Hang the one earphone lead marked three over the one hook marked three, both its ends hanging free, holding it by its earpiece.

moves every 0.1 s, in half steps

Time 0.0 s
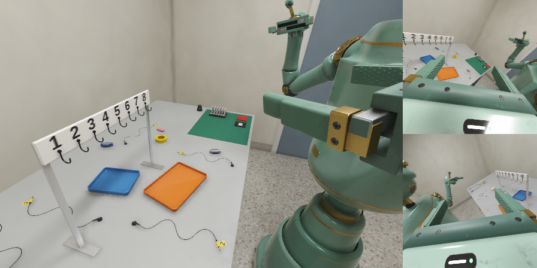C529 R577494437447507415419525553110e623560488 L533513298466512593591479536110e592565254

L500500500500500500460
L485510506498498496460
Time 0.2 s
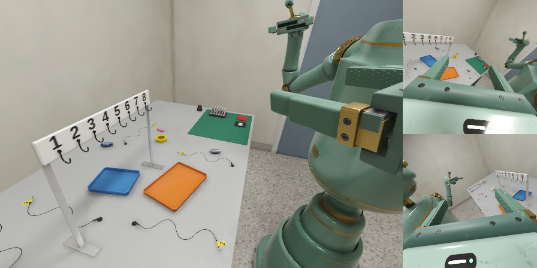C529 R577495437447507415419525553110e623560488 L533513298466512593591479536077e592565254

L464526518495496489460
L441544530493494484468
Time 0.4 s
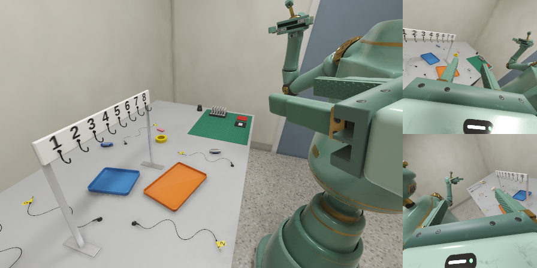C529 R577495437447507415419525553110e623560488 L528516300465516592589475538039e591565254

L427556537488492479500
L422566541486490478500
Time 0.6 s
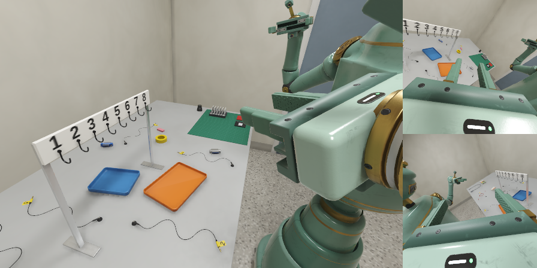C529 R577495437447507415419525553110e623560488 L520522304464523591586470541038e589563253

L423572543483490477500
L427578543480490478500e466480497
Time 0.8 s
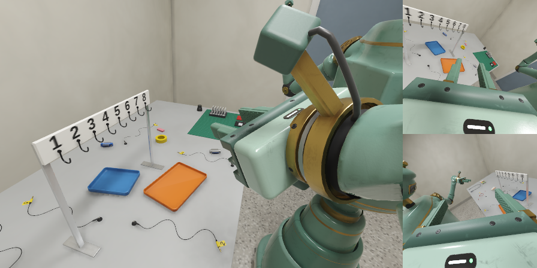C529 R577495437447507415419525553110e623560488 L512530309464531588582465546038e586561252

L432582543476488480500
L436586544475488483500
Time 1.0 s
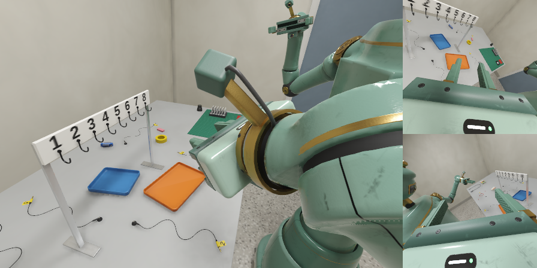C529 R577495437447507415419525553110e623560488 L504539314463541583577464552038e582559252

L442588541473488483500
L446594537468488486500
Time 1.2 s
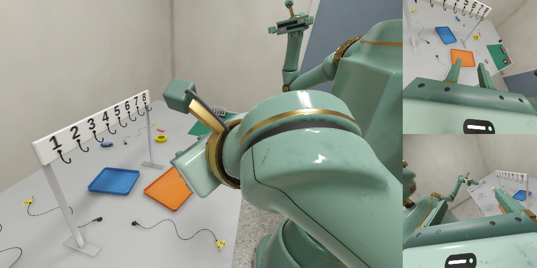C529 R577495437447507415419525553110e623560488 L498548319463552577573465558038e578556252

L451598533465488489500e457490517
L456598528464488492500e458498523
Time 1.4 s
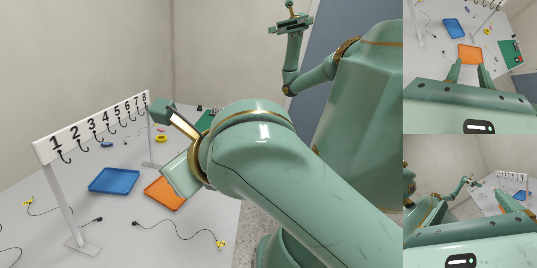C529 R577495437447508415419525553110e623560488 L493559322463562569570470565038e573555254

L460596522461490495500e459498527
L464592512460490498500e463498525
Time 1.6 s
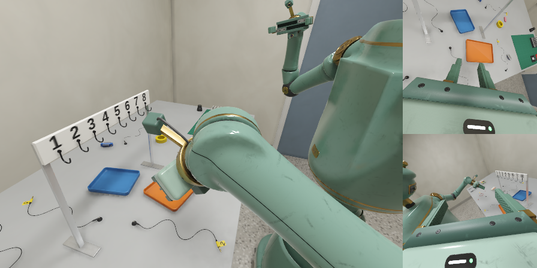C529 R577495437447508415419525553110e623560488 L488569325462572558567478571038e569555256

L469588505459492501500e468502527
L473582499460494503500
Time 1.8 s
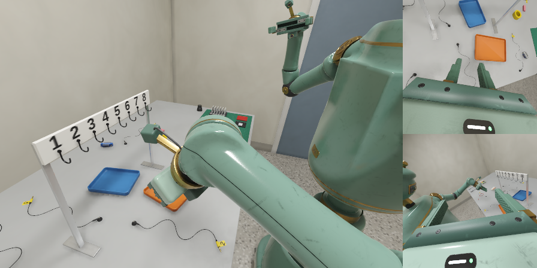C529 R577495437447507415419525553110e623560488 L486576325461578549565486574038e565555259

L475574493461494506500
L481560491467494506500
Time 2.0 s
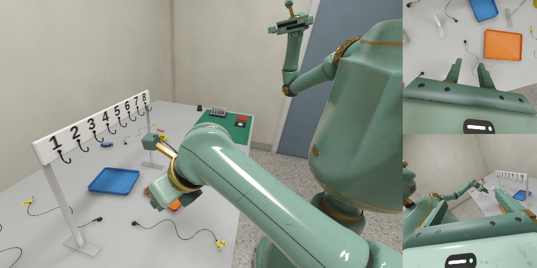C529 R577495437447508415419525553110e623560488 L482586325458584534564500577038e563555262

L485544491476496504500
R502498499 L493526494484498503500e491496504
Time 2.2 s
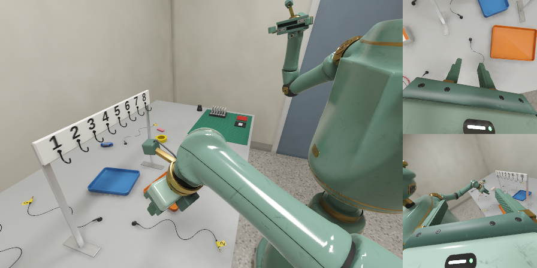C529 R577495437447507415419525553110e623560488 L481590324457586527563507578038e561556264

hold
hold
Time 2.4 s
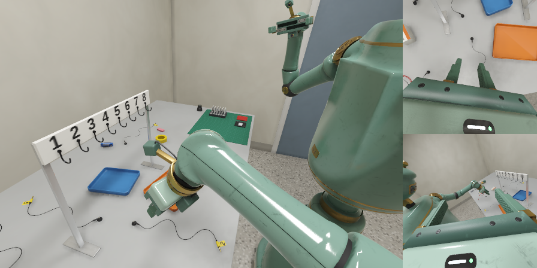C529 R577494437447507415419525553110e623560489 L481590324456586526562509578038e560555264

hold
hold
L512502523503506501500
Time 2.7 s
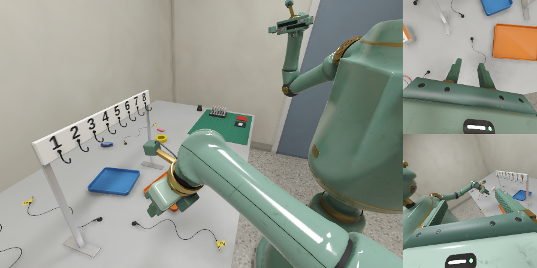C529 R577494437447507415419525553110e623560489 L481590324456586526562509578038e560555264

L528506549504512500500
L543510573504516500500
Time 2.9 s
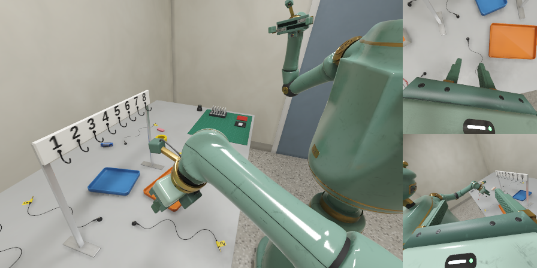C529 R577494437447508415419525553110e623560489 L484591328457586529565508575038e561556264

L550510587506520499500
L555512594507522501500
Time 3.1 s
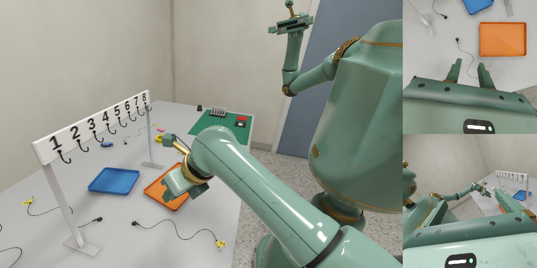C529 R577494437447507415419525553110e623560489 L487592335458585532569507572038e560558267

L555512596507522501500
L558512597507524501500
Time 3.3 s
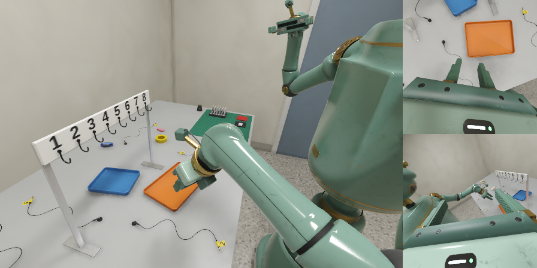C529 R577494437447507415419525553110e623560489 L494594348461584538576505565038e560561270

L557512595506524499500
L557514595506522499500e499532546
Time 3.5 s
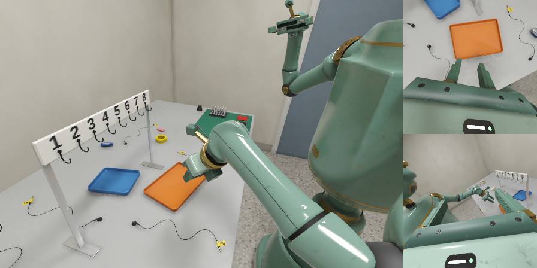C529 R577494437447507415419525553110e623560489 L500595358465583543581504558038e559564274

L557516595509522500500e499532548
L557518595509524500500e493518543
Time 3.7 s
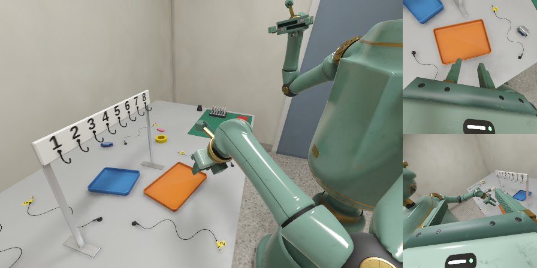C529 R577494437447507415419525553110e623560489 L506597368468582548586503551038e559567279

L556520591507522501500e491514543
L555520589507522501500
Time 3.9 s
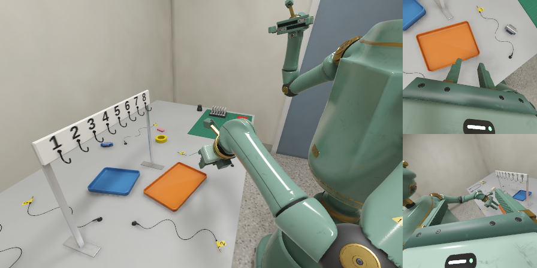C529 R577494437447508415419525553110e623560489 L512599378472580553590502544038e558568284

L556522587506522499500
L555522585506522499500
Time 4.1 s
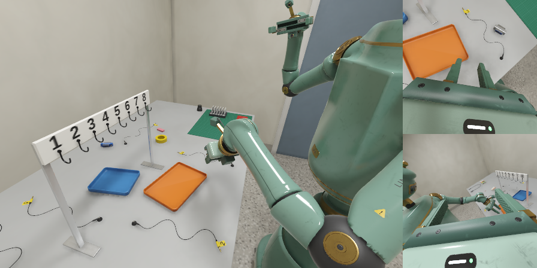C529 R577494437447508415419525553110e623560489 L517601385475579556592502539038e558571290

L552524582507520501500
L552526582507520501500
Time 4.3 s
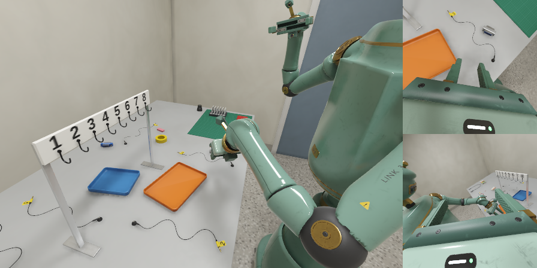C529 R577494437447507415419525553110e623560489 L523604396481578560596501530038e559573296

L553526580507520501500
L551526576506520499500
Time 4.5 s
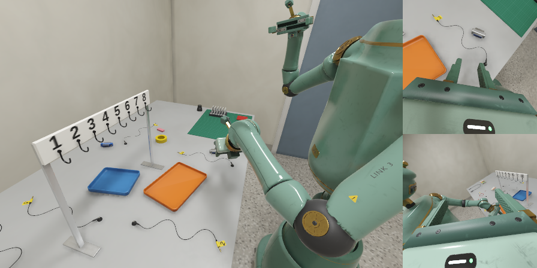C529 R577494437447508415419525553110e623560489 L529607405485576563597501522038e560575302

L546526569506518499500
L534520553504514500500
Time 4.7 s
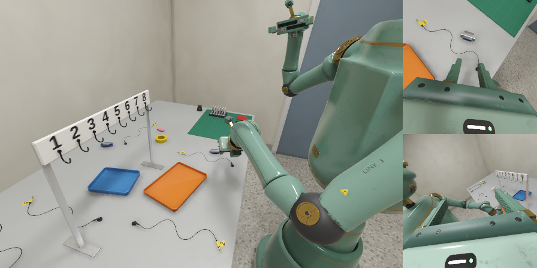C529 R577494437447507415419525553110e623560489 L534610413490575565599500516038e561577308

L524512535503510501500
L512506517
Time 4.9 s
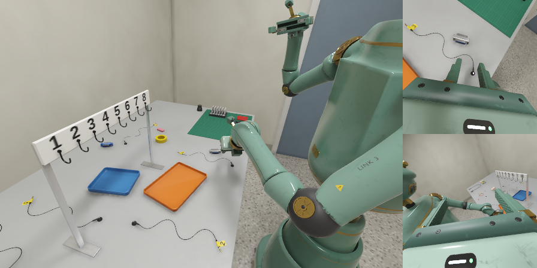C529 R577494437447507415419525553110e623560489 L537611417492574566599500512038e561577311

hold
hold
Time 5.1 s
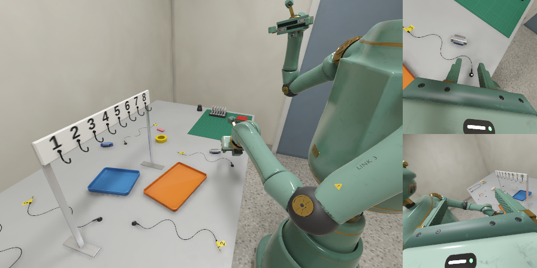C529 R577494437447507415419525553110e623560489 L537612418492574566599500511038e562578311

hold
hold
L509520496495498498500
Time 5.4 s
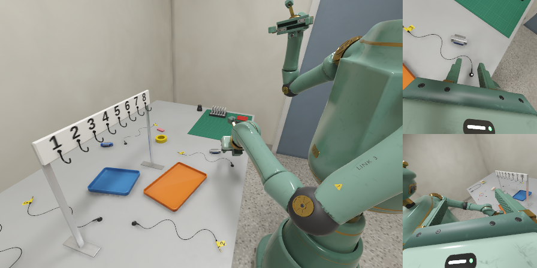C529 R577494437447507415419525553110e623560489 L537612418492574567599500511038e562578311

L518542492488496499500
L523554492484494498500e495496509
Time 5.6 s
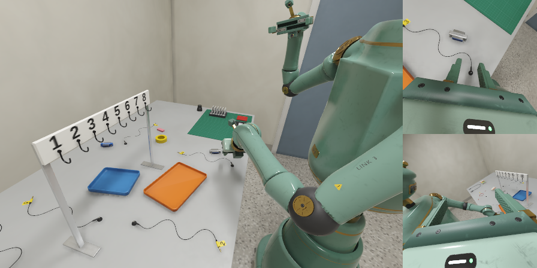C529 R577494437447507415419525553110e623560489 L538615417493576564599499512038e563578312

L520554491484494498500e481486511
L510546493486494498500e479482512
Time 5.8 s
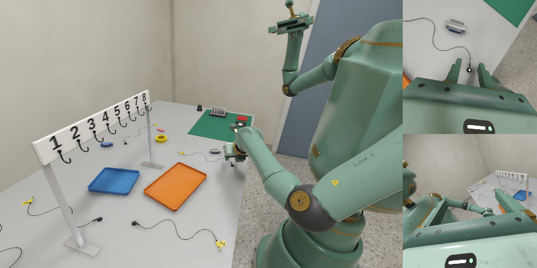C529 R577494437447507415419525553110e623560489 L541620417491580560599500514038e561577313

L507536495488496499500e483486512
L503518497e488492507
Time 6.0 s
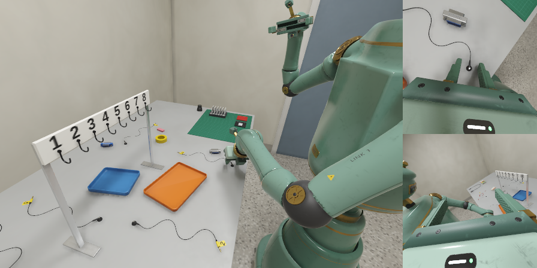C529 R577494437447507415419525553110e623560488 L542626416491583555599500517038e559575314

L501506497
hold
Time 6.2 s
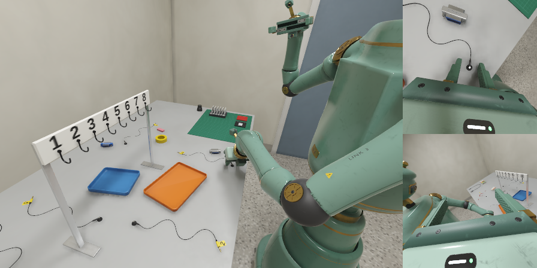C529 R577495437447507415419525553110e623560489 L542627416491584554599500517038e558575314

hold
hold
L500504500
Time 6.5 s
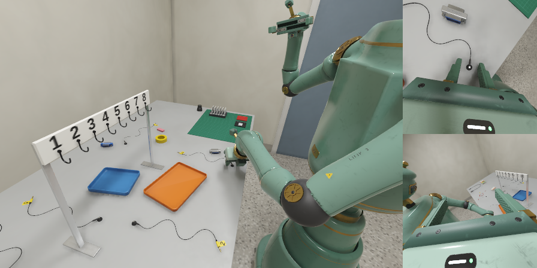C529 R577494437447507415419525553110e623560489 L542627416491584554599500517038e559575314

L500508500
L502510499
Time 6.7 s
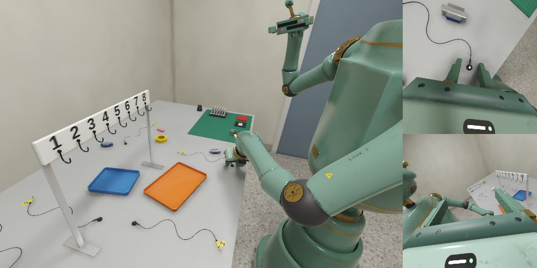C529 R577494437447507415419525553110e623560489 L542628416491584554599500517038e559575314

L502510499
L500500500
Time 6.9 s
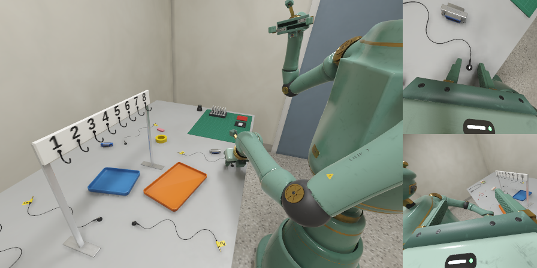C529 R577494436447507415419525553110e623560489 L542628416491583555599500517038e559576314

hold
hold
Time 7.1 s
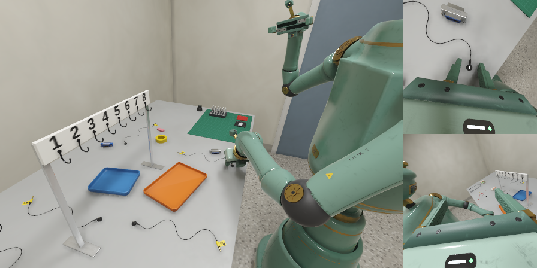C529 R577495437447507415419525553110e623560489 L542628416491584554599500517038e559575314

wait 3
L502498499
L502498499500500500472
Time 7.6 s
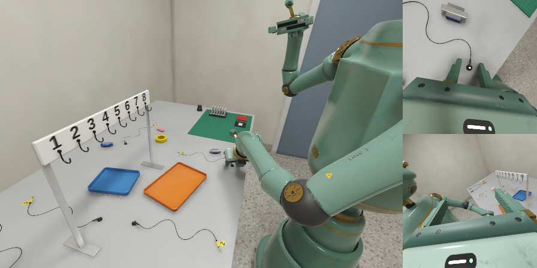C529 R577494437447507415419525553110e623560489 L542628416491584554599500517038e559575315

hold
hold
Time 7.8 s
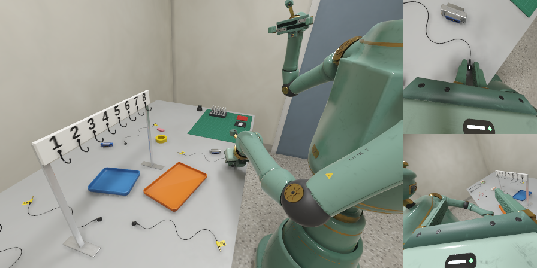C529 R577494437447507415419525553110e623560489 L542628416491584554599500517014e559575314

hold
hold
L500498500500500500496
L500498500500500500504
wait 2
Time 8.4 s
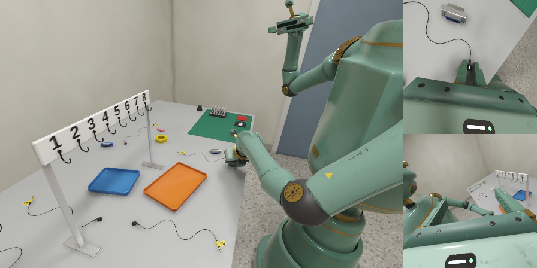C529 R577494437447507415419525553110e623560489 L542628416491584554599500517014e559575315

L498476495496490502500e481484497
L491450491494480501500e451456498
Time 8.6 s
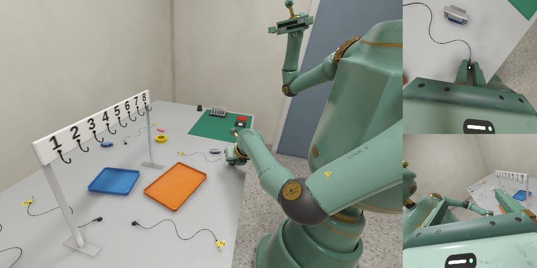C529 R577494437447507415419525553110e623560489 L541624415488584553598501521014e558574314

L487422486492474501500e424424501
L485406485492474501500e419408505
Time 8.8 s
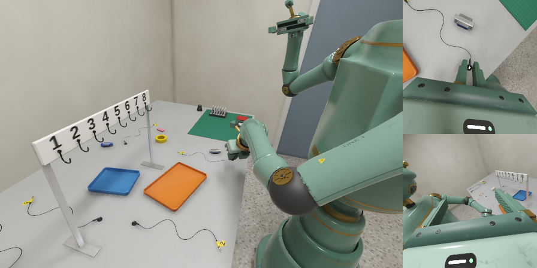C529 R577494437447507415419525553110e623560489 L540616414483585549595502530014e550567314

L484396488496478500500e427400508
L485392491497482499500e436398509
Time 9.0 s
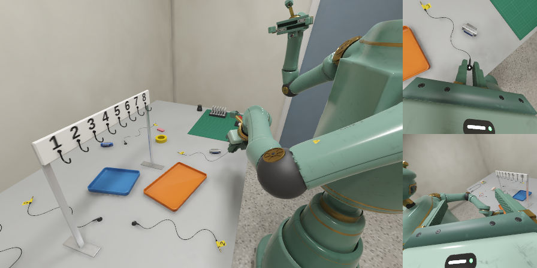C529 R577494437447507415419525553110e623560489 L539605413479586547593502537014e542557315

L486392493500490500500e453412503
L488392497504496500500e468430497
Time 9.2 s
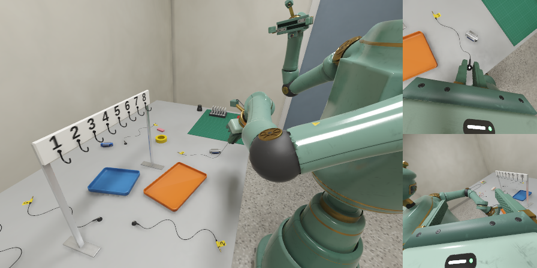C529 R577494437447507415419525553110e623560489 L538593412477585547592502540014e537547315

L486392498506498499500
L485390496504496500500
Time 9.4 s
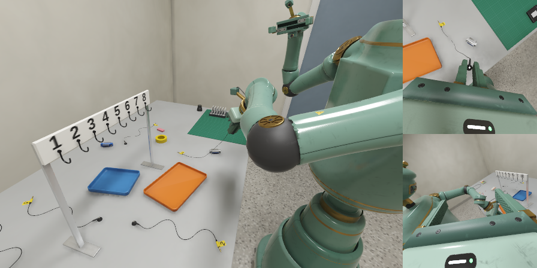C529 R577494437447507415419525553110e623560488 L537585412477584549591501540014e534541314

L482392495503496503500
L481394491503496503500
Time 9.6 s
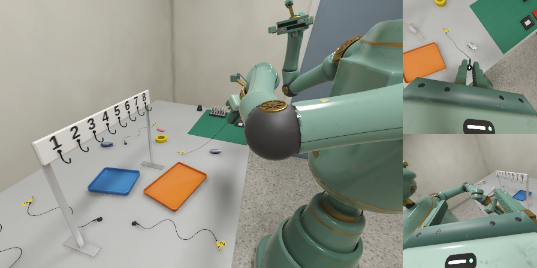C529 R577495437447507415419525553110e623560488 L534571411475583550591502542014e532535313

L473396483501494502500
L463402475500492500500
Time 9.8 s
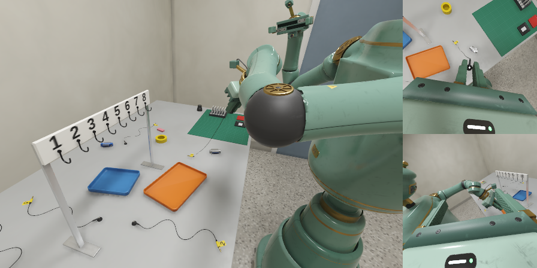C529 R577494437447507415419525553110e623560488 L531560409474583549590502544014e531528312

L452412466498488501500
L442418458497486499500
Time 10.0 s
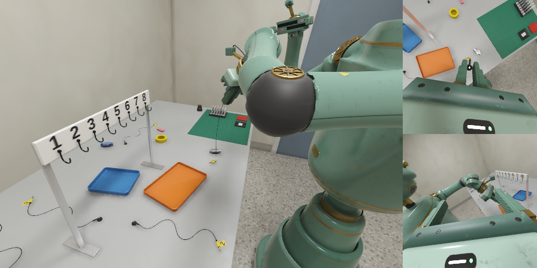C529 R577494437447507415419525553110e623560488 L526551405471583547588503548014e530522309

L436428449497484499500
L431436443496482500500
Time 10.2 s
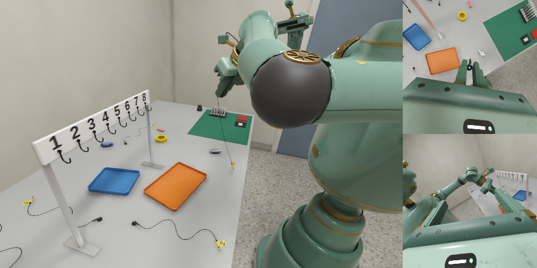C529 R577494437447507415419525553110e623560488 L519544399469584545585503553014e530517305

L427448438495480498500
L423458435495478498500
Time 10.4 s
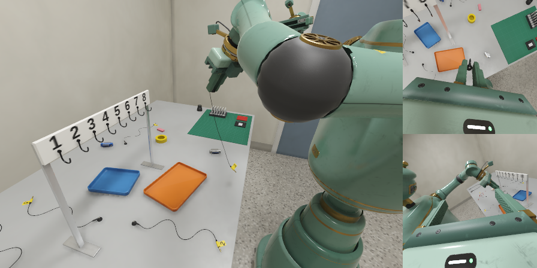C529 R577494437447507415419525553110e623560488 L511539393467585541580503559014e530512301

L421470434495476498500
L417480432495476498500
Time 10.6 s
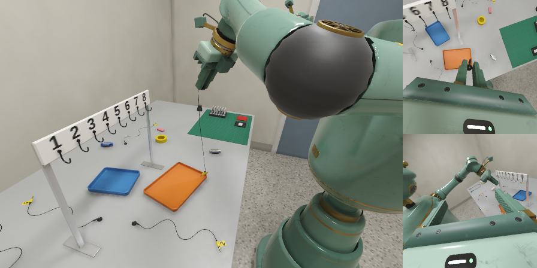C529 R577494437447507415419525553110e623560488 L502536386464586536575503566014e531510297

L415488431497474497500
L414492429497472497500
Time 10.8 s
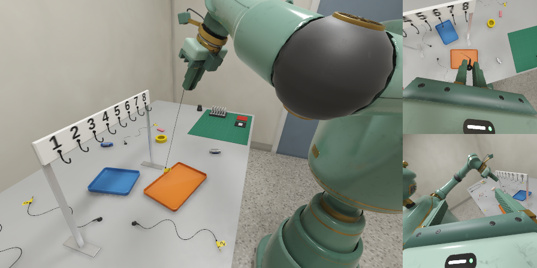C529 R577494437447507415419525553110e623560488 L493535378463587532568502573014e532508294

L415494432497472499500
L416494434498472501500
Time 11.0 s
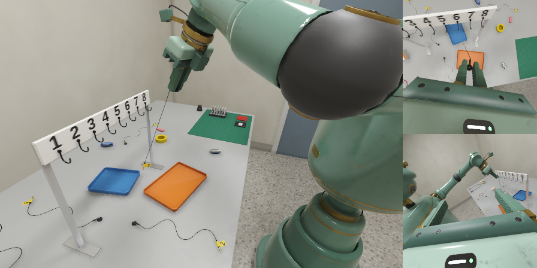C529 R577494437447507415419525553110e623560489 L484534371460588527561503580014e532507292

L422496438499474503500
L430498446501476502500
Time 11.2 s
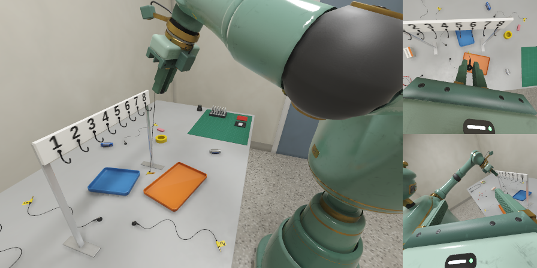C529 R577494437447507415419525553110e623560489 L476534365458588524553503585014e533507291

L441500456501480502500
L448500462502482504500
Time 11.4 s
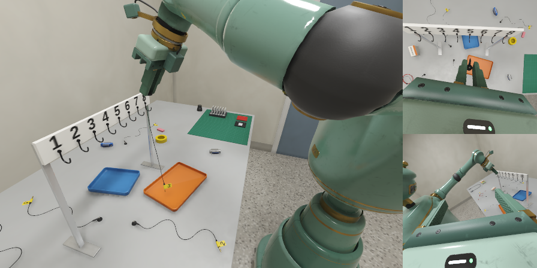C529 R577494437447507415419525553110e623560489 L470534361456587521547502588014e533507291

L453500464502484504500
L455500463503484503500
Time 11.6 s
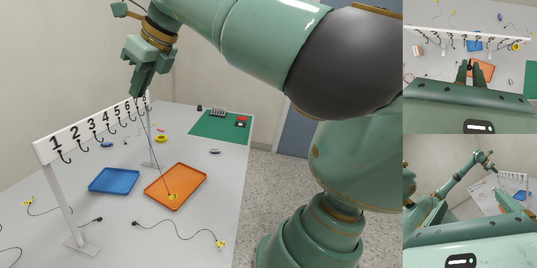C529 R577494437447507415419525553110e623560489 L465534357454587519542502591014e533507291

L453500464504484505500
L454500466502484505500
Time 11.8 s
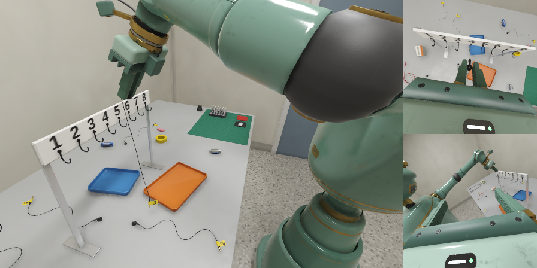C529 R577494437447507415419525553110e623560489 L459534353452586518536501593014e533507291

L458498470502486504500
L467498475502488504500
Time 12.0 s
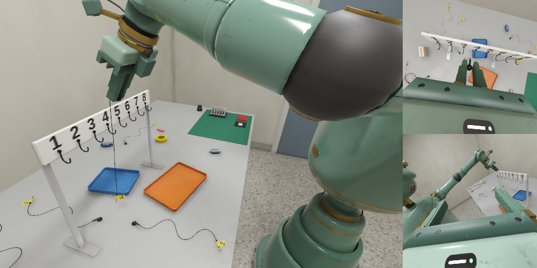C529 R577494437447507415419525553110e623560489 L455534350450585516531500595014e532508292

L482498484
hold
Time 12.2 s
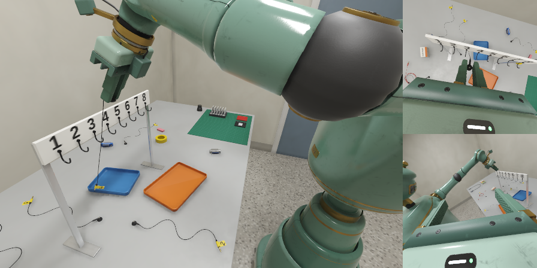C529 R577494437447507415419525553110e623560489 L454534349449585515530500596014e532508292

hold
hold
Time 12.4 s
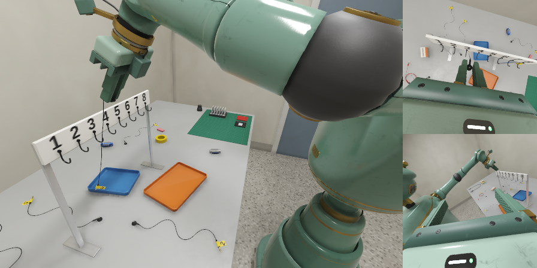C529 R577494437447507415419525553110e623560489 L454534349449585515530500596014e532508292

hold
hold
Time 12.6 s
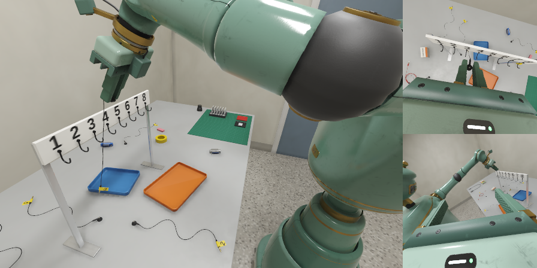C529 R577494437447507415419525553110e623560489 L454534349449585515530500595014e532508292

L498498501
L486498508
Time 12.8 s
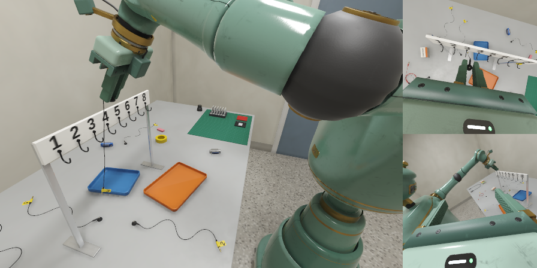C529 R577494437447507415419525553110e623560489 L453534349449585515530500595014e532508292

L472498517
L468500521500498500500
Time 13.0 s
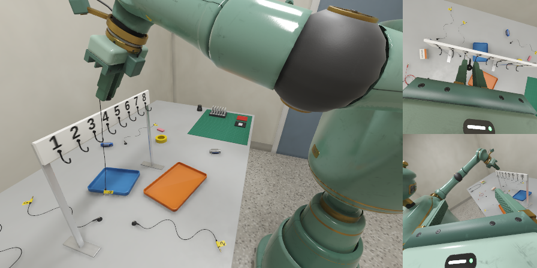C529 R577494437447507415419525553110e623560489 L450534351450585515530500595014e531507296

L467500519
L464498514501500502500
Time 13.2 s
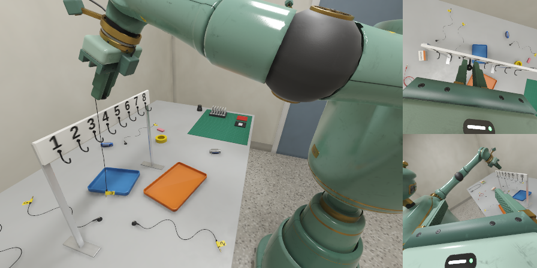C529 R577495437447507415419525553110e623560489 L446534353450585515529500596014e531507302

L467498504
L473498479
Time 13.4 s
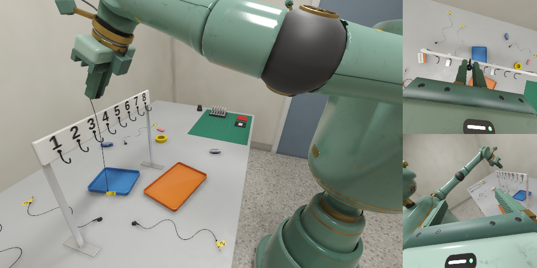C529 R577494437447507415419525553110e623560489 L443534353450585516530500596014e530506307

L481500456
L486500443
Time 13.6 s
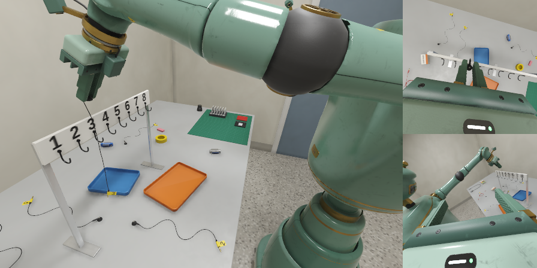C529 R577494437447507415419525553110e623560489 L441534348449585516530500596014e530506306

L489504441
L496506441
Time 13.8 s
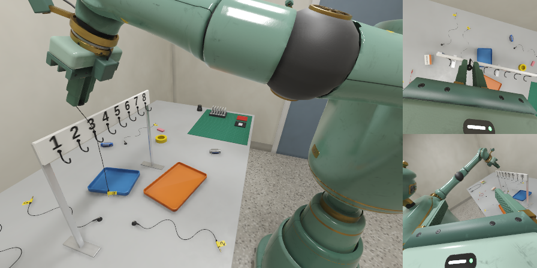C529 R577494437447507415419525553110e623560489 L439535341449585516529500596014e530506303

L506512440
L523522438501500502500
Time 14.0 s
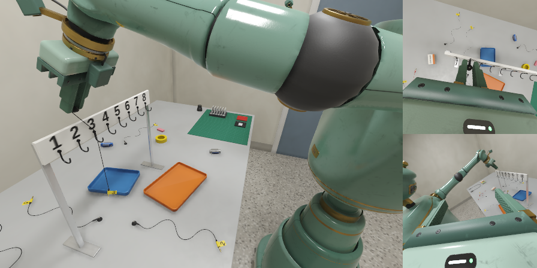C529 R577495437447507415419525553110e623560489 L440536335449584516529500596014e531507297

L538532433502500504500e524540400
L545544434502500504500
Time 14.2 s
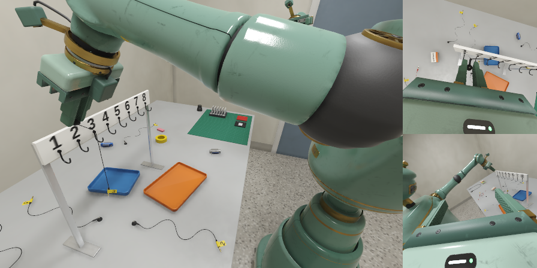C529 R577494437447507415419525553110e623560488 L445540328447583516529500596014e534511286

L543556444502500504500
L532572459503500503500
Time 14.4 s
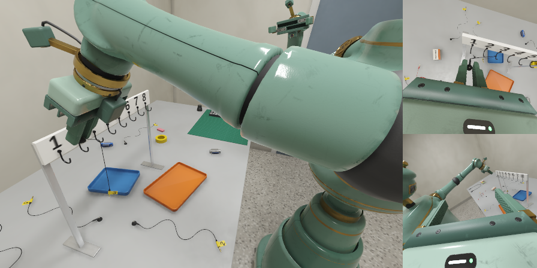C529 R577494437447507415419525553110e623560488 L449546322446582516529500596014e537516277

L521586473502502504500
L511594486502502505500
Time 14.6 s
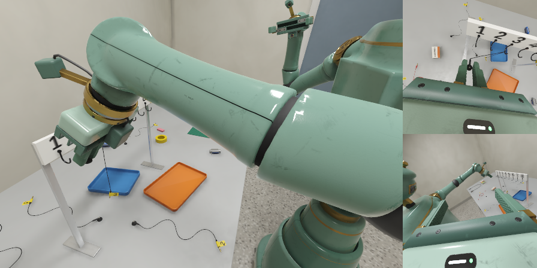C529 R577494437447507415419525553110e623560488 L450554320445582517529500596014e540521272

L507598495502500505500
L502596505502500505500
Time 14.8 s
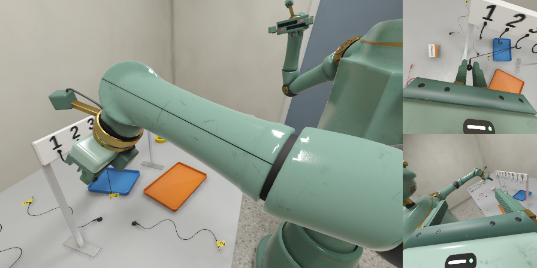C529 R577494437447508415419525553110e623560488 L450567320443580518529500596014e542526270

L500594515501500506500
L500586529
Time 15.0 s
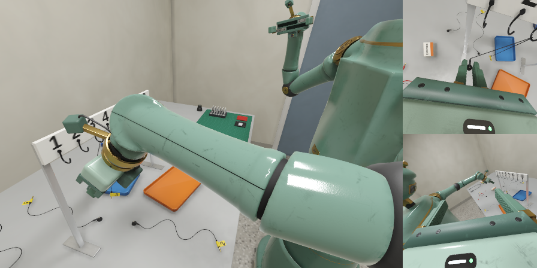C529 R577494437447508415419525553110e623560488 L450574321442579518529500596014e543531271

L498580540502500504500
L497570552502500505500
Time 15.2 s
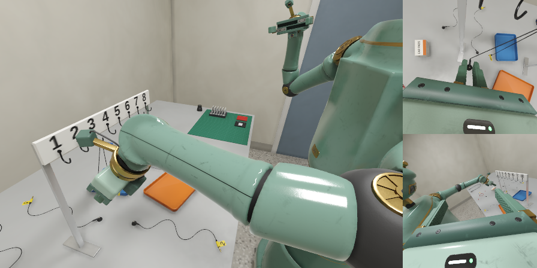C529 R577494437447508415419525553110e623560488 L450585327441578519529499596014e542536274

L497566558501500506500
L496560561501500506500
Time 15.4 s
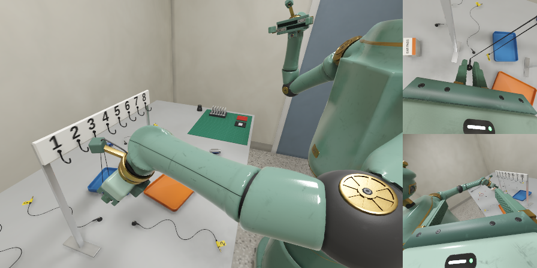C529 R577494437447508415419525553110e623560488 L449592333439577519529500596014e541540279

L495554559
L495544548502500504500
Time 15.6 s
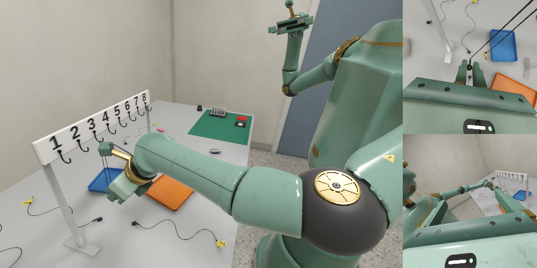C529 R577494437447508415419525553110e623560488 L448597339438576519529499596014e541544284

L497530534
L501514517
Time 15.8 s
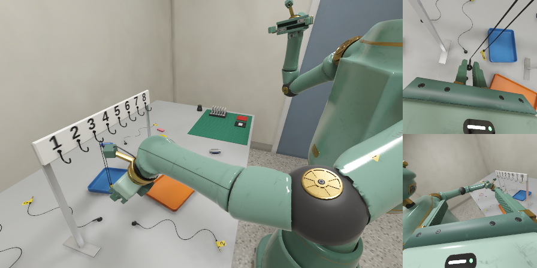C529 R577494437447508415419525553110e623560488 L448600342438576520529499596014e540546288

L501504506
hold
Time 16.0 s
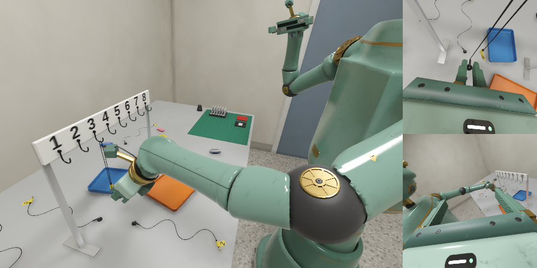C529 R577494437447507415419525553110e623560488 L448601343437576520529499596014e540546289

hold
hold
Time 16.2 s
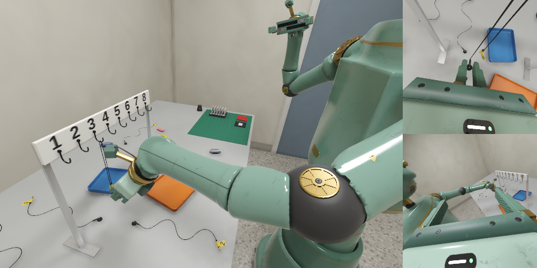C529 R577494437447507415419525553110e623560488 L448601343437576520529499596014e540546289

hold
L502496499
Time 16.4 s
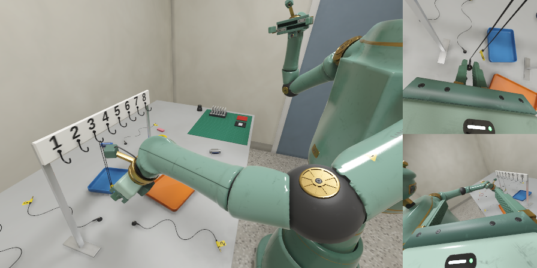C529 R577494437447507415419525553110e623560488 L448601343437576520529499596014e540546289

hold
hold
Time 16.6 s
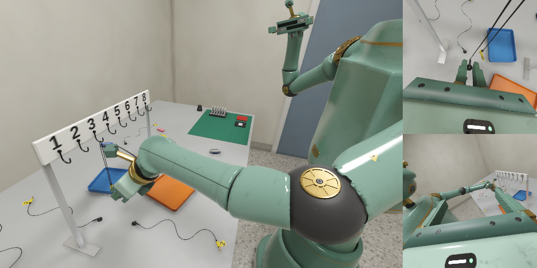C529 R577494437447507415419525553110e623560488 L448600343437576520529499596014e540546288

hold
L500498500500500500520
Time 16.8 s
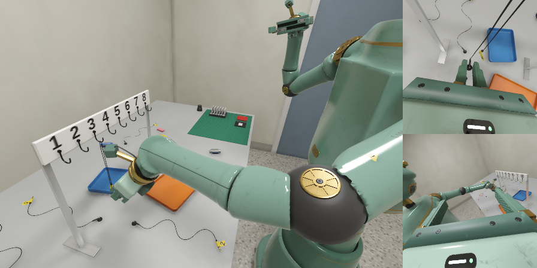C529 R577494437447507415419525553110e623560488 L448600342437576520529499596014e540546288

hold
hold
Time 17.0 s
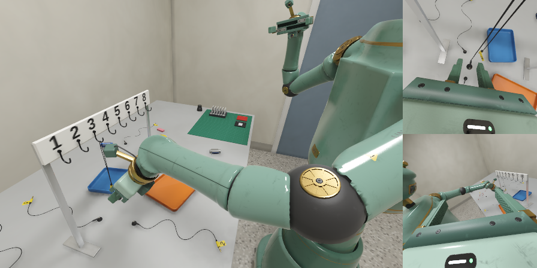C529 R577494437447507415419525553110e623560488 L448600343437576520529499596034e540546288

hold
L515496495
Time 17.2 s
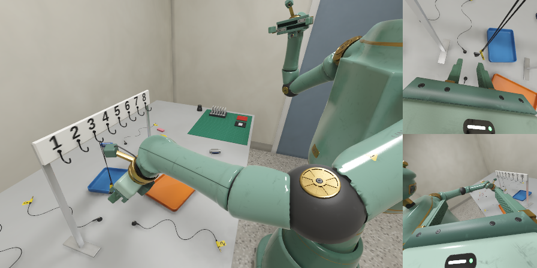C529 R577494437447507415419525553110e623560488 L448600343437576520529499596034e540546288

L540492487
L563486479
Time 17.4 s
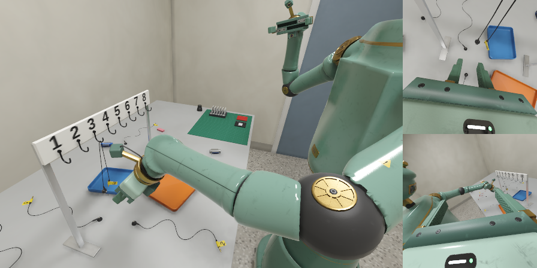C529 R577495437447507415419525553110e623560488 L453599341437575519529500596034e542546284

L576484475
L577484477498502501500
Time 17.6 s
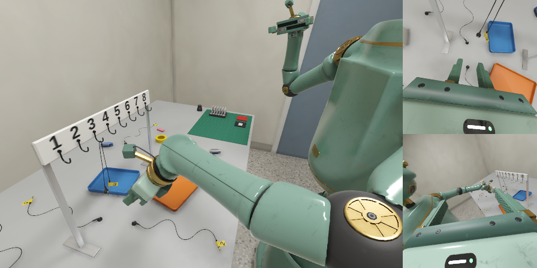C529 R577494437447507415419525553110e623560488 L459597339437575519529500596034e545545276

L567486479
L546490486
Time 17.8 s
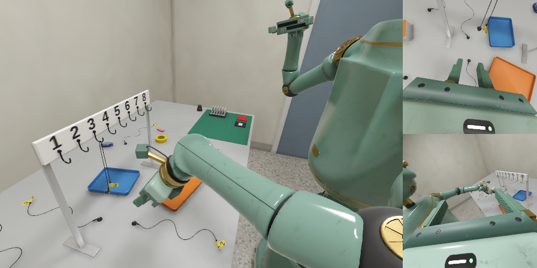C529 R577494437447507415419525553110e623560488 L468595336436575519530501595034e548544270

L524496494
hold
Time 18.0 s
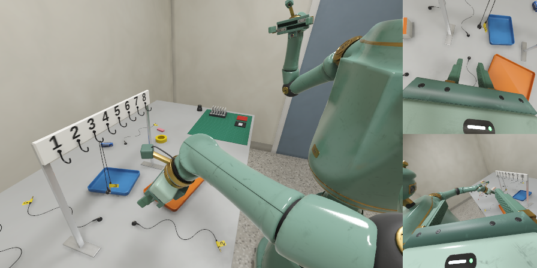C529 R577494437447507415419525553110e623560488 L470595336437575519530501595034e549544268

hold
hold
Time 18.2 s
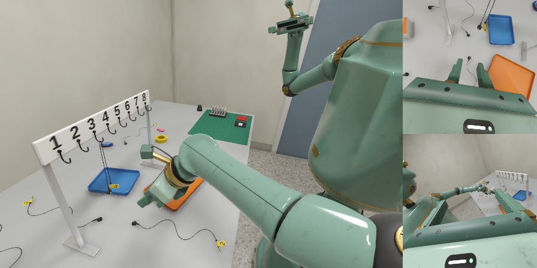C529 R577494437447507415419525553110e623560488 L470595336437575519530501595034e549544268

hold
hold
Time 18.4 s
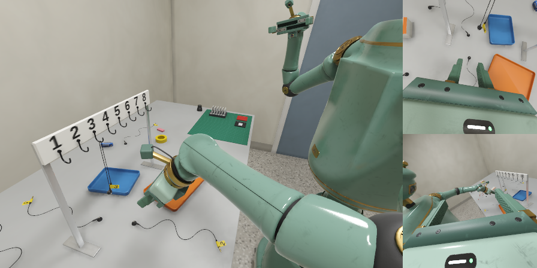C529 R577494437447507415419525553110e623560488 L470595336437575519530501595034e549544268

hold
hold
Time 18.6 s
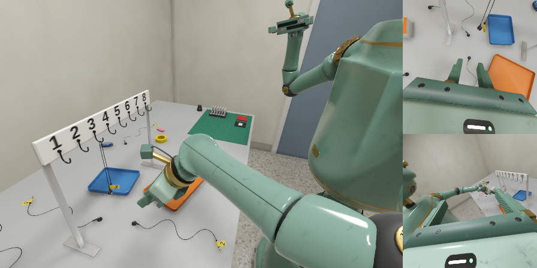C529 R577494437447507415419525553110e623560488 L470595336437575519530501595034e549544268

hold
hold
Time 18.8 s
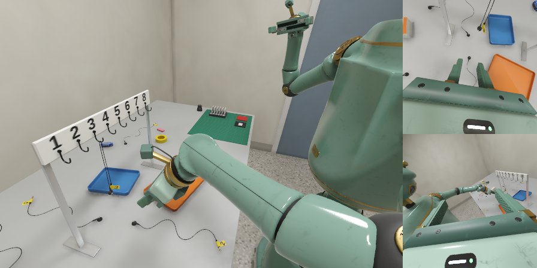C529 R577494437447507415419525553110e623560488 L470595336437575519530501595034e549544268

hold
hold
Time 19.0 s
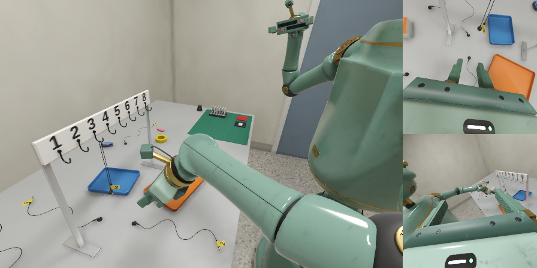C529 R577494437447507415419525553110e623560488 L470595336437575519530501595034e549544268

hold
hold
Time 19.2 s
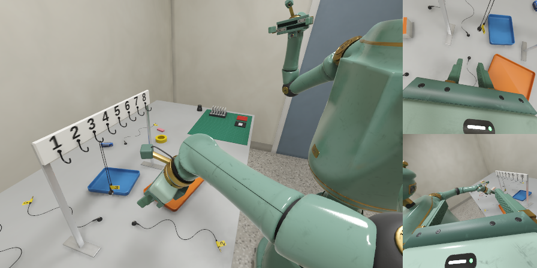C529 R577494437447507415419525553110e623560488 L470595336437575519530501595034e549544268

hold
hold
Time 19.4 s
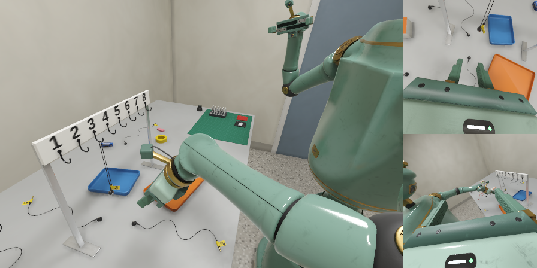C529 R577494437447507415419525553110e623560488 L470595336437575519530501595034e549544268

hold
hold
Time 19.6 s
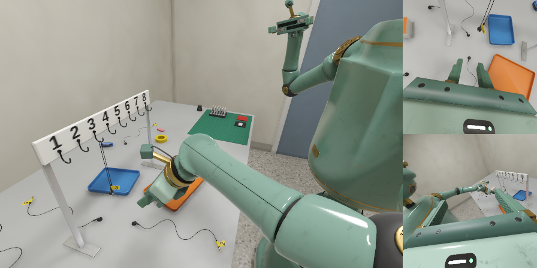C529 R577494437447507415419525553110e623560488 L470595336437575519530501595034e549544268

done
